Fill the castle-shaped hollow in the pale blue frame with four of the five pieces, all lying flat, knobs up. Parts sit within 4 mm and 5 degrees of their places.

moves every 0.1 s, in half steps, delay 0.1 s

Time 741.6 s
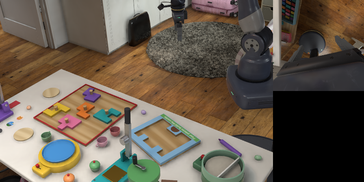C533 R536704684500600499496501600110e594601642

hold
B502498501
B506493505
B512487510
B519481515
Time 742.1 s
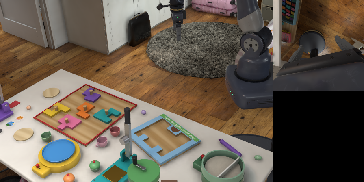C533 R534704684500600499495501600110e593601643

B525474520
B531468524
B535464527
B540460532
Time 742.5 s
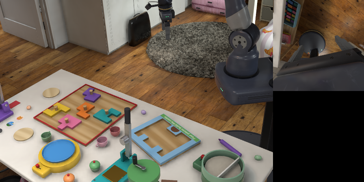C533 R518704689500600499488501599110e582601651

B543457534
R500500500 B546454536
B549452538
B549451538
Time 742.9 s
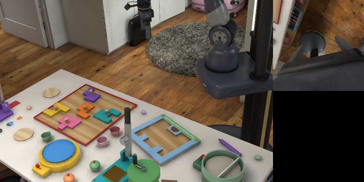C533 R492704695500600499478501598110e560601663

B549451538
B548451538
B547453537
B544456534
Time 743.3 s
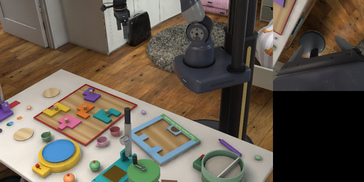C533 R462704698500600499467501594110e533601674

B541459532
B537463529
B532467526
B527472521
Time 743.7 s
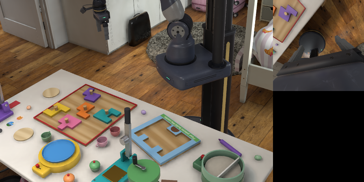C533 R438704698500600499458501591110e510601680

B521478516
B515485512
B508491507
hold
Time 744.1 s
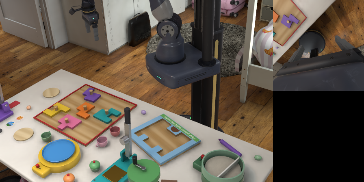C533 R426704697501600499454501589110e497601683

hold
hold
hold
hold
R501504491500504500500
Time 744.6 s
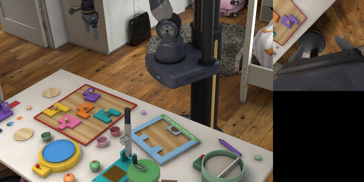C533 R426704697500600499454501589110e496601684

R500512476500512500500
R498532450500526500500
R496550424500538500460
R496566410500546500460
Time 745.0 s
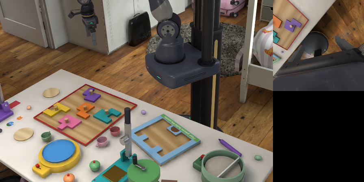C533 R425709689500600499467501594110e494602682

R495572405499550502460
R496578403499550502460
R496578403499550502460
R496578403499550502460
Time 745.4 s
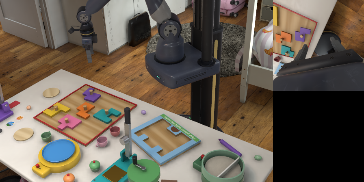C533 R425725669500600500503500600076e485606675

R497578406499548502500
R497576416499544502500
R497572430498536499500
R498560453497524501500
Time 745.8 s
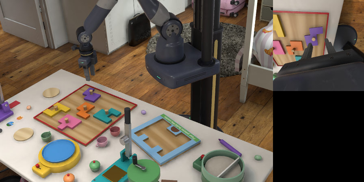C533 R424742650500600501536499593041e473614664

R499548473499514502500
R501528488
R499512497
hold
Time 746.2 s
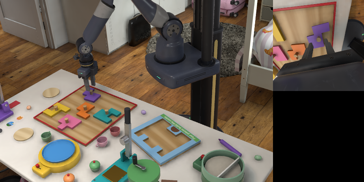C533 R424751644500600500545500589040e466620659

hold
R502500501
hold
hold
hold
R501498503
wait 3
R501516503
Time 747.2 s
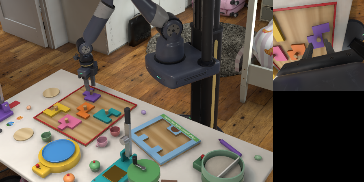C533 R424751645500600500545500590040e466621659

R498532506
R498536503
R499530502500502500460
R500520500
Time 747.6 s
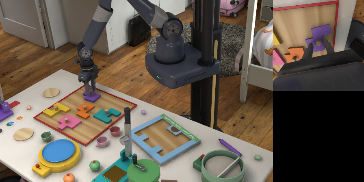C533 R423757645500600500545500589040e462624658

R502510501
hold
hold
hold
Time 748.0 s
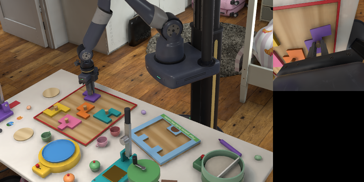C533 R423759645500600500545500589016e461626657

R502484501
R502464501500498500500
R508444496500492500500
R520434485500482500500
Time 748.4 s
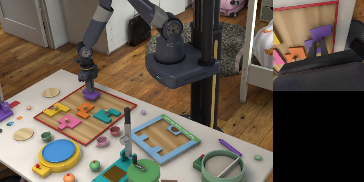C533 R423755645500600500544500590016e463624658

R547440460500458500500
R573454433500434500500
R590476419500418500500
R598492414499412497500
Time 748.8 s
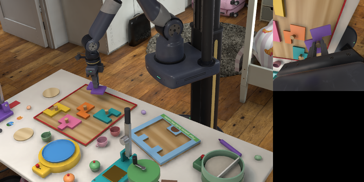C533 R435743634499600500509500600016e475615656

R600500411499408497500
R600500408498408499500
R601500409498408499500
R599498413498408499500
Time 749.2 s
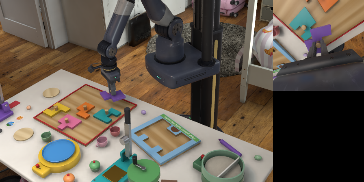C533 R456743615500600501444499583016e486611645

R600498411498406499500
R601500409498408499500
R598500410498410499500
R598500410498410499500
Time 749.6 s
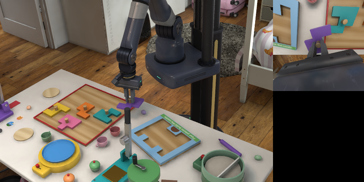C533 R478743596500600500404500528016e498611635

R597502412501410498500
R598504414501410498500
R587512424498420499500
R570520437498434499500
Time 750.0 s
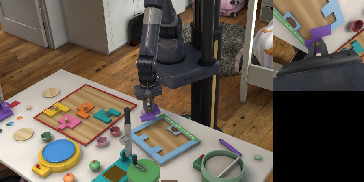C533 R499744578500600501407500463016e510614625

R547526457498456499500
R527528475498476499500
R511522491498490499500
R504514498
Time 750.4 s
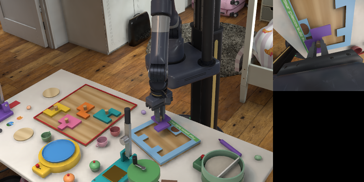C533 R508749570500600500422500438016e515620617

R500506500500500500500
R499502502
hold
hold
hold
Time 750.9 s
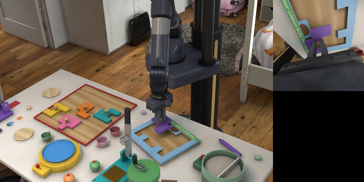C533 R508751570500600500422500437016e515621616

hold
R502508504
R503518507
R501516506
R501510503
hold
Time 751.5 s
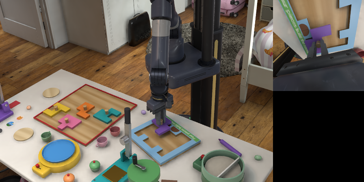C533 R509753570500600500422500438016e515623614

R499502502
hold
hold
hold
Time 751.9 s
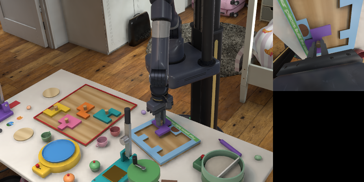C533 R509754570500600500422500438016e515623613

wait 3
R501502503500498500500
R501506503
R501508503
R500508500
R502508501
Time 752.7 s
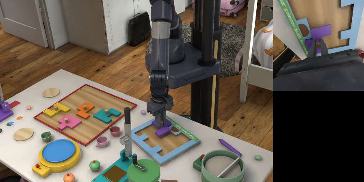C533 R509756570500600500422500437016e515624613

R501510503
R501508503
R501506503
hold
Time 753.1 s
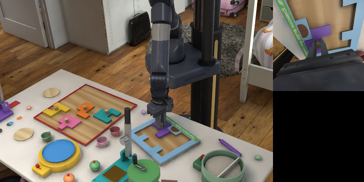C533 R509758570500600500422500437016e515626611

hold
hold
R501498503500500500524
hold
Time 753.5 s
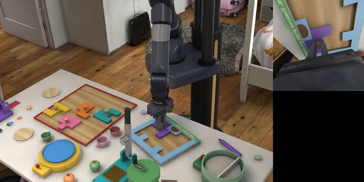C533 R509758570500600500422500437017e515626611

hold
hold
hold
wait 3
R499488502
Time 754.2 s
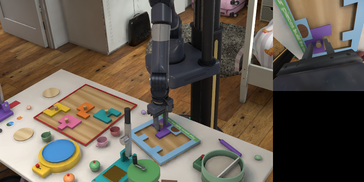C533 R509758570500600500422500437040e515626611

R499474502
R492460504
R480452511
R453456526
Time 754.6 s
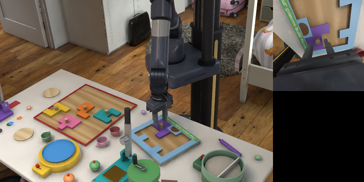C533 R508752571500600500422500437040e515623614

R424468540
R408484549
R402494551
R399498555
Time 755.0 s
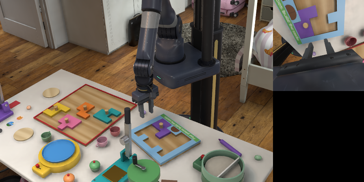C533 R491747579501600500422500437040e507617622

R398498553
R399500552
R398504553
R400508553
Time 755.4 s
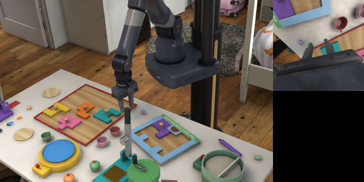C533 R469747590501600500422500437040e495617628

R404512551502498501500
R420516542
R438518533
R464514521
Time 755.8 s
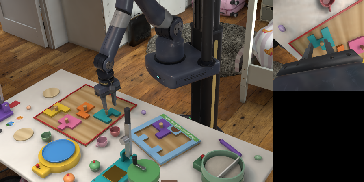C533 R450750600501600500423501436040e483620633

R483508510
R495504504
R499500502
hold
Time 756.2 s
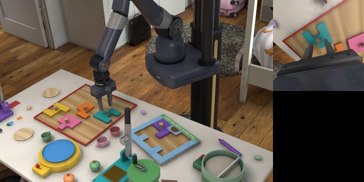C533 R446752601500600500423500436040e479622634

hold
R503514502
R506530502
R504536501
R502532501500500500460
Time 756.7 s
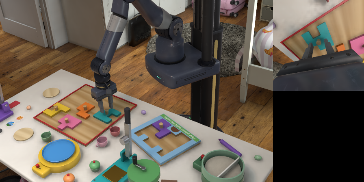C533 R447756601500600500423500436040e478624632

R501522503
R499510502
hold
hold
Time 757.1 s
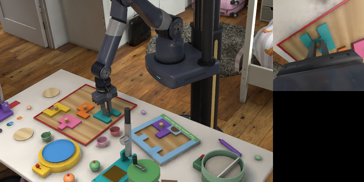C533 R447760601500600500423501436017e476627630

hold
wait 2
R502482501
R502464501499502502500
R507446497499508502500
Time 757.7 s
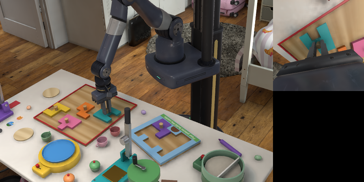C533 R447758601500600500423500436016e476627631

R517434490500516500500
R538440470500538500500
R559456453500562500500
R572478441498576499500
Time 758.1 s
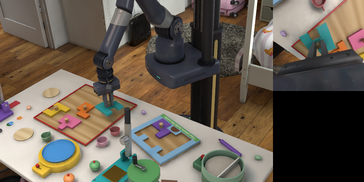C533 R453746597500600500411500455016e484619634

R576492436498582499500
R579498435498586499500
R581500435498586499500
R579500435498584499500
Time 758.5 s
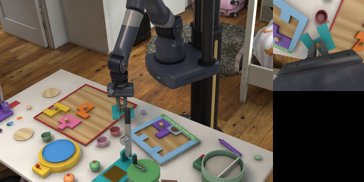C533 R470744583500600500401500514016e494618628

R579500435498586499500
R576506438498584499500
R572512441498580499500
R562514448498568499500
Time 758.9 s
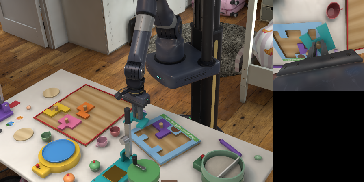C533 R487745569500600501428499570016e503620620

R549516461498554499500
R530512477498534499500
R514508490500516500500
R504502498500506500500
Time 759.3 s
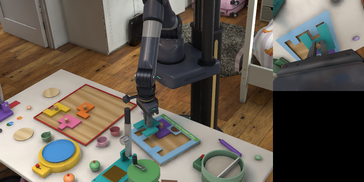C533 R496748561500600500456500590016e508624614

hold
hold
hold
R500512500
R498526499
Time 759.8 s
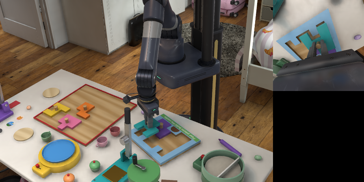C533 R496749561500600500457500590016e508625613

R498528499
R499520502
R501512503
R501506503
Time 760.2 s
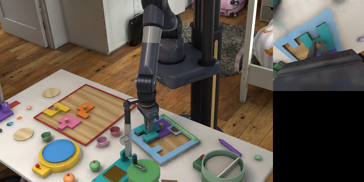C533 R496755561500600501457499590016e508628610

hold
hold
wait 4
R500502500
R502504501
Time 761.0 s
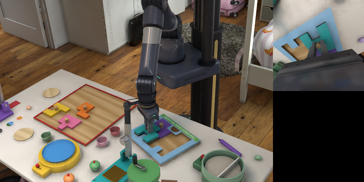C533 R496755561500600501457500590016e508629610

R501506503
R501508503
R499510502
R501510503
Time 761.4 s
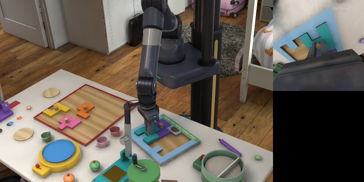C533 R496757561500600501457500590016e507630609

R501508503
R501504503
hold
hold
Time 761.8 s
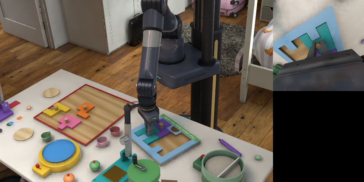C533 R496759561500600501457500590016e507631608

R499500502500500500524
hold
hold
R502498501
hold
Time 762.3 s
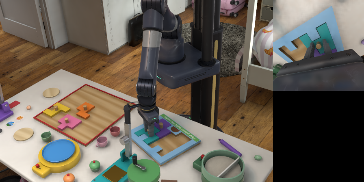C533 R496759561500600501457499590035e507631608

hold
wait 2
R501486503
R498472503
R491456506
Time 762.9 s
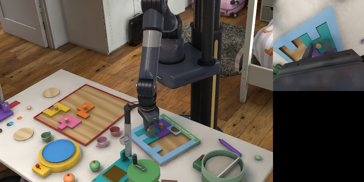C533 R496758561500600501457499590040e507631608

R477444513
R445442527500498500500
R413450545
R394464556500498500500
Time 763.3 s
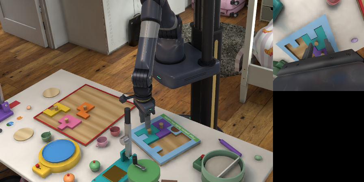C533 R490747563500600500457500590040e505624615

R385476557
R381484559502498501500
R381488559
R380490561499498502500
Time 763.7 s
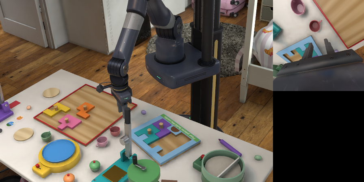C533 R465742575501600500455500589040e494620624

R380494561499498502500
R383496560502498501500
R380500561502498501500
R381502559
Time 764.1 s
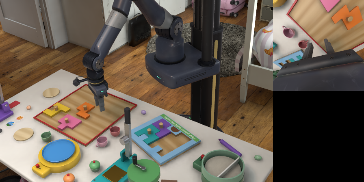C533 R439740588500600500454500589040e481623632

R381506559500498500500
R383510560
R380516561501498503500
R384522559501498503500
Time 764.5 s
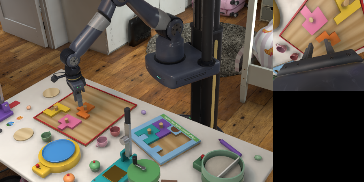C533 R413742600501600500453501588040e467630638

R392528554
R409532547499498502500
R432532536
R455522523
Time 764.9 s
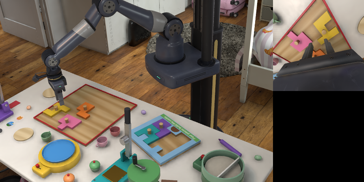C533 R390748611501600500451501587040e453643643

R480514511502500501500
R495504504
hold
R500498500
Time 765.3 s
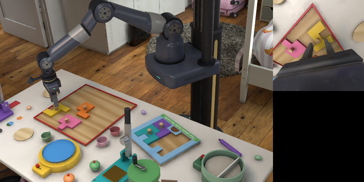C533 R384752614500600500451500587040e449649644

hold
R502502501
R503514499
R504528498
R504532498
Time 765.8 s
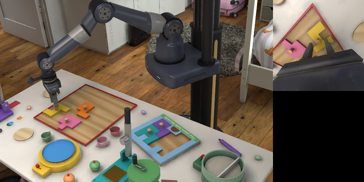C533 R384753614500600500451500587040e449650644

R502528501500500500460
R499520502
R499510502
R502502501
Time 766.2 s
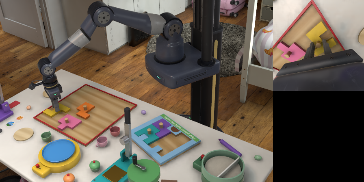C533 R384759614500600500451500587025e448654643

hold
hold
R502482501
R503464499
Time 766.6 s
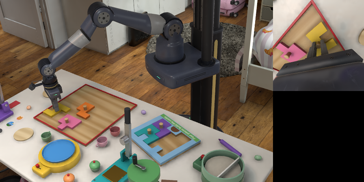C533 R384759614500600500451500587016e448654643

R509442497499498502500
R522432489500494500500
R551438472500484500500
R581454454500476500500
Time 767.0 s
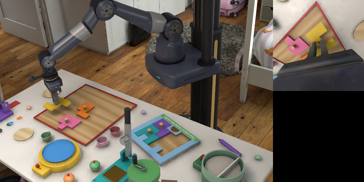C533 R387747612500600500448500585016e451646644

R601474441500470500500
R608490438501468498500
R609498437499468497500
R609498437498468499500
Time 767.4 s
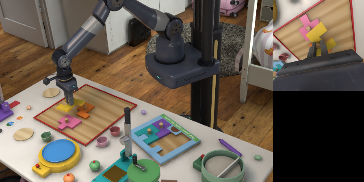C533 R409743599500600500430499572016e463634638

R609498437500466500500
R609498437500466500500
R608498438498468499500
R608498438498468499500
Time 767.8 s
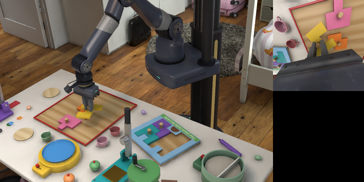C533 R432743585499600500415499552016e475628630

R611498438501468498500
R609498437500468500500
R608498438498468499500
R611498438498468499500
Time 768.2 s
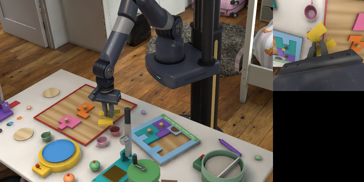C533 R456743572499600500405499530016e487625623

R609498437500468500500
R608498438500468500500
R607500440499468497500
R609502437499466497500
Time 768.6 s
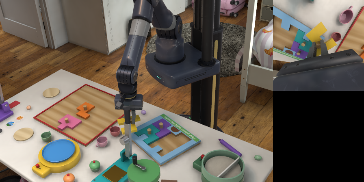C533 R480743558499600500400499506016e500625616

R606506437498468499500
R603510442500470500500
R586514452500474500500
R565516462498480499500
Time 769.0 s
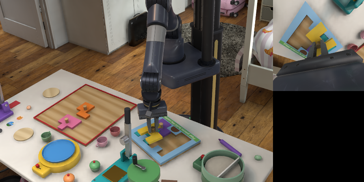C533 R503745545499600501402500483016e512630608

R538512480498488499500
R518508491
R507502497
hold
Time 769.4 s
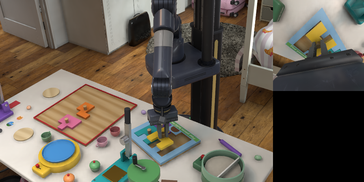C533 R510748541500600500403500475016e517633605

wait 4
R498498503
hold
hold
hold
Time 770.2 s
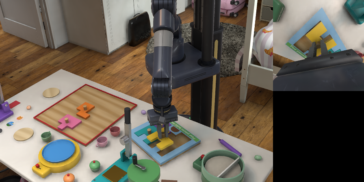C533 R510748541500600500403500475016e517633605

R501512503
R502524504
R502526504
R501520503
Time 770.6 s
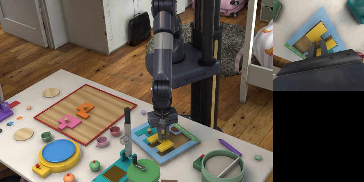C533 R510751541500600500403500475016e517635603

R501512503
R499506502
hold
hold
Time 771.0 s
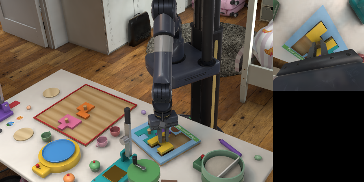C533 R510754541500600500403500475016e516637602

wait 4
R502500501
hold
R502502501
R499504502
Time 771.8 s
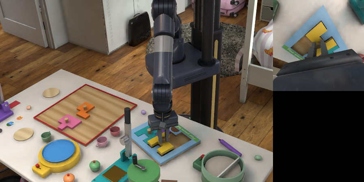C533 R510754541500600500403500475016e516637602

R499506502
R499506502
R501508503
R501510503
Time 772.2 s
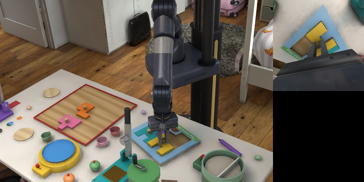C533 R510756541500600500403500475016e516638601

R499510502
R499506502
hold
hold
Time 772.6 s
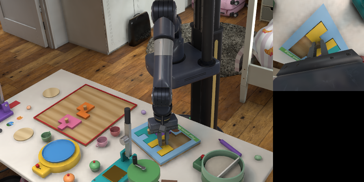C533 R510758541500600500403500475016e516639601

hold
R501498503500500500524
hold
hold
hold
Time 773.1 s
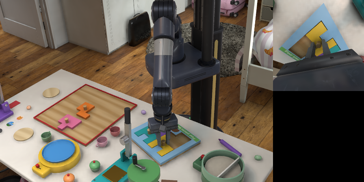C533 R510758541500600500403500475029e516639601

hold
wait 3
R500488500
R499474502
R491458506
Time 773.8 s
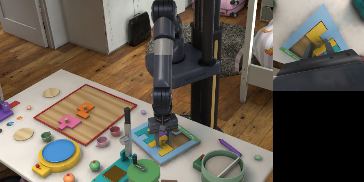C533 R510757541500600500403500475040e516639601

R478448511
R447444524
R417452540
R396464549500502500500
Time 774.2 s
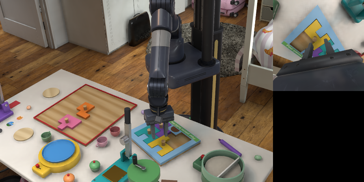C533 R504747544500600500403500475040e514632606

R387476551
R386484553
R386488553502502501500
R385492554
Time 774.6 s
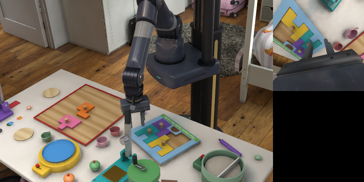C533 R481742554500600500403500476040e502627614

R383492553500502500500
R382496555500502500500
R383500553
R386502553501502503500
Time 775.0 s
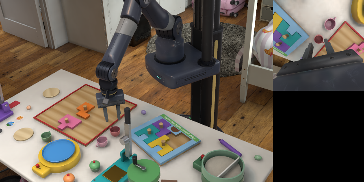C533 R455740565501600500403501478040e489627620

R386504553
R386510553500502500500
R383516553500502500500
R388522554
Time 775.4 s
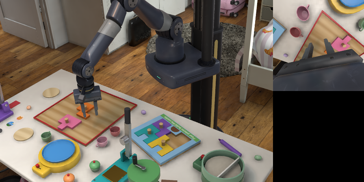C533 R430742576500600500402500479040e475632625

R393528550501502503500
R411532541
R434530532500502500500
R461522522
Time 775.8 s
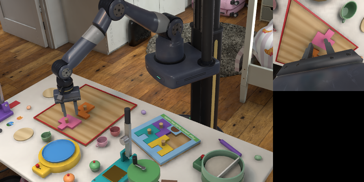C533 R407748585500600500402500480040e462642629

R480514511
R495504504
hold
R500498500
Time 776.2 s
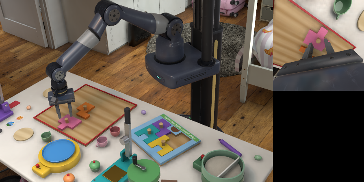C533 R401752588501600500402501480040e458647630

hold
R502500501
R502512504
R502528504
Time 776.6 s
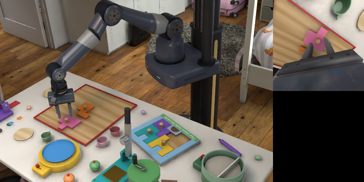C533 R401752588500600500402500481040e458647630

R502534504
R502528501500500500460
R502518501
R502508501
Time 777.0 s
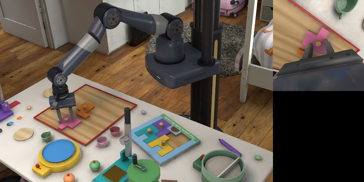C533 R401758588500600500402501481037e457651629

hold
R502500501
hold
hold
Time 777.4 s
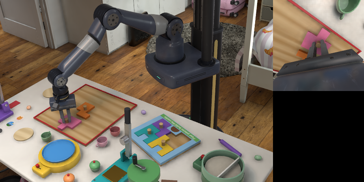C533 R401759588500600500402500481016e457651629

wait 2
R501484503
R502466501
R508442498499504502500
R523430494499510502500
R555438484500524500500
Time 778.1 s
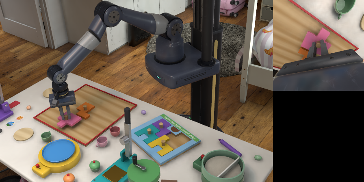C533 R402753588500600500402500482016e459647630

R586454474500538500500
R605476468500546500500
R613490466498548499500
R617498464498550499500
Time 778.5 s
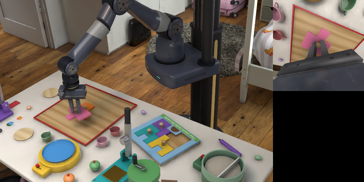C533 R419743583499600500400499507016e470634629

R616498466498550499500
R616498466499550497500
R616498466499552497500
R616498466500552500500
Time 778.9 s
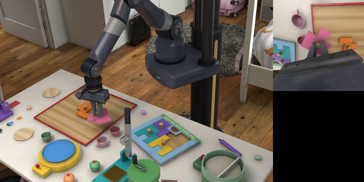C533 R444743575500600500410500543016e482627624

R617498464500550500500
R616498466498550499500
R616498466498552499500
R616496466498552499500
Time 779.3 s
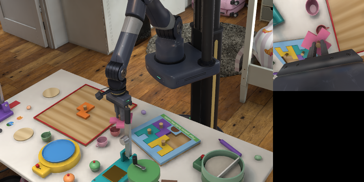C533 R469743568499600500433499574016e496623620

R616498466498550499500
R616500466498552499500
R617502464498552499500
R614506465498550499500
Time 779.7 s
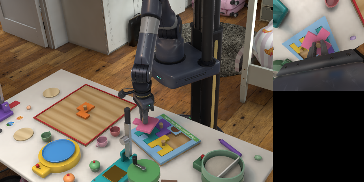C533 R494743560499600500466499594016e509622616

R608510467498548499500
R591514473498542499500
R571516481499532497500
R542512488499520497500
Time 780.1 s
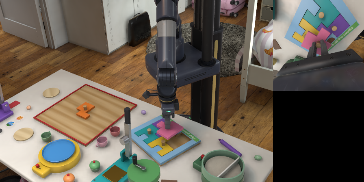C533 R517745553499600500500500600016e521625611

R519508494498508499500
hold
R502500501
hold
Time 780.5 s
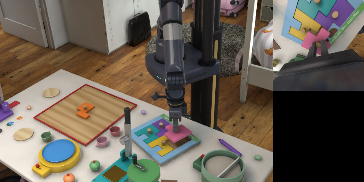C533 R523748551500600500509500600016e524627609

hold
R499512502
R499524502
R499526502
R499520502
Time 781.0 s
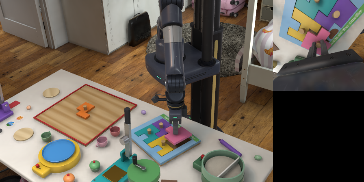C533 R523751551500600500509500600016e524629608

R499512502
R500504500
hold
hold
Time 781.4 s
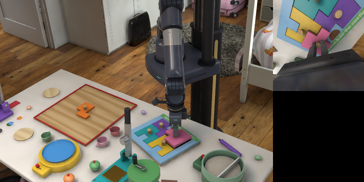C533 R523754551500600500509500600016e524631606

hold
R499500502
hold
hold
R501498503
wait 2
R499502502500502500500
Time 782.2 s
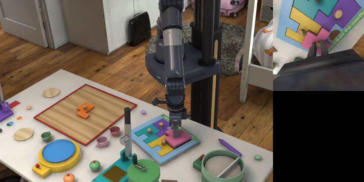C533 R523754551500600500509500600016e524631606

R499506502
R499508502
R499508502
R501510503
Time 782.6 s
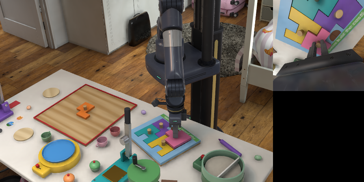C533 R523756551500600500510500600016e524632605

R501510503
R501508503
R501506503
hold
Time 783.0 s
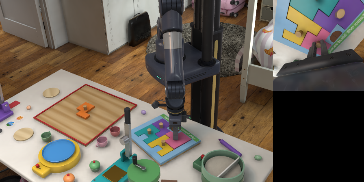C533 R523758551500600500509500600016e523633604

hold
hold
R501500503500500500524
hold
hold
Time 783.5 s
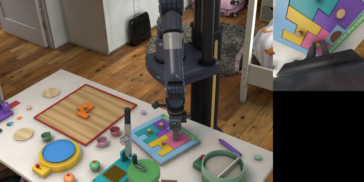C533 R523758551500600500509500600024e524633604

R500498500
hold
R499498502
R499498502
hold
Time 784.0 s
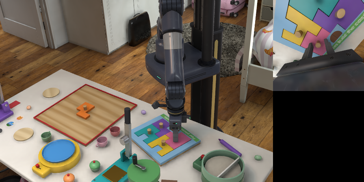C533 R523758551500600500509500600040e524633604

hold
R499486502
R499472502
R501450503
R501432503
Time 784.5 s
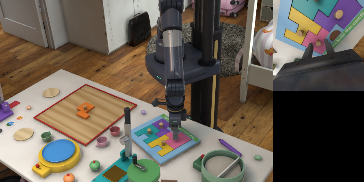C533 R523754551500600500509500600040e523632605

R500416500
R500414500
R499432502
R499454502
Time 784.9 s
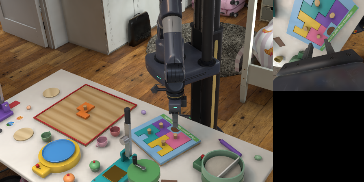C533 R523737551500600500509500600040e524623613

R500478500
hold
hold
hold
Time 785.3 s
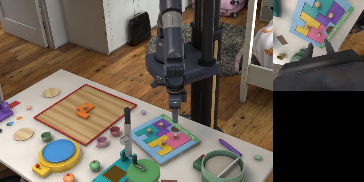C533 R523733551500600500509500600040e524620616

hold
hold
hold
hold
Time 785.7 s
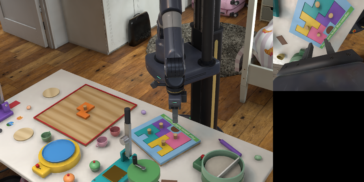C533 R523733551500600500509500600040e524620616

hold
hold
hold
hold
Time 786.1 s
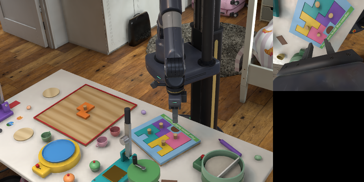C533 R523733551500600500509500600040e524620616

done
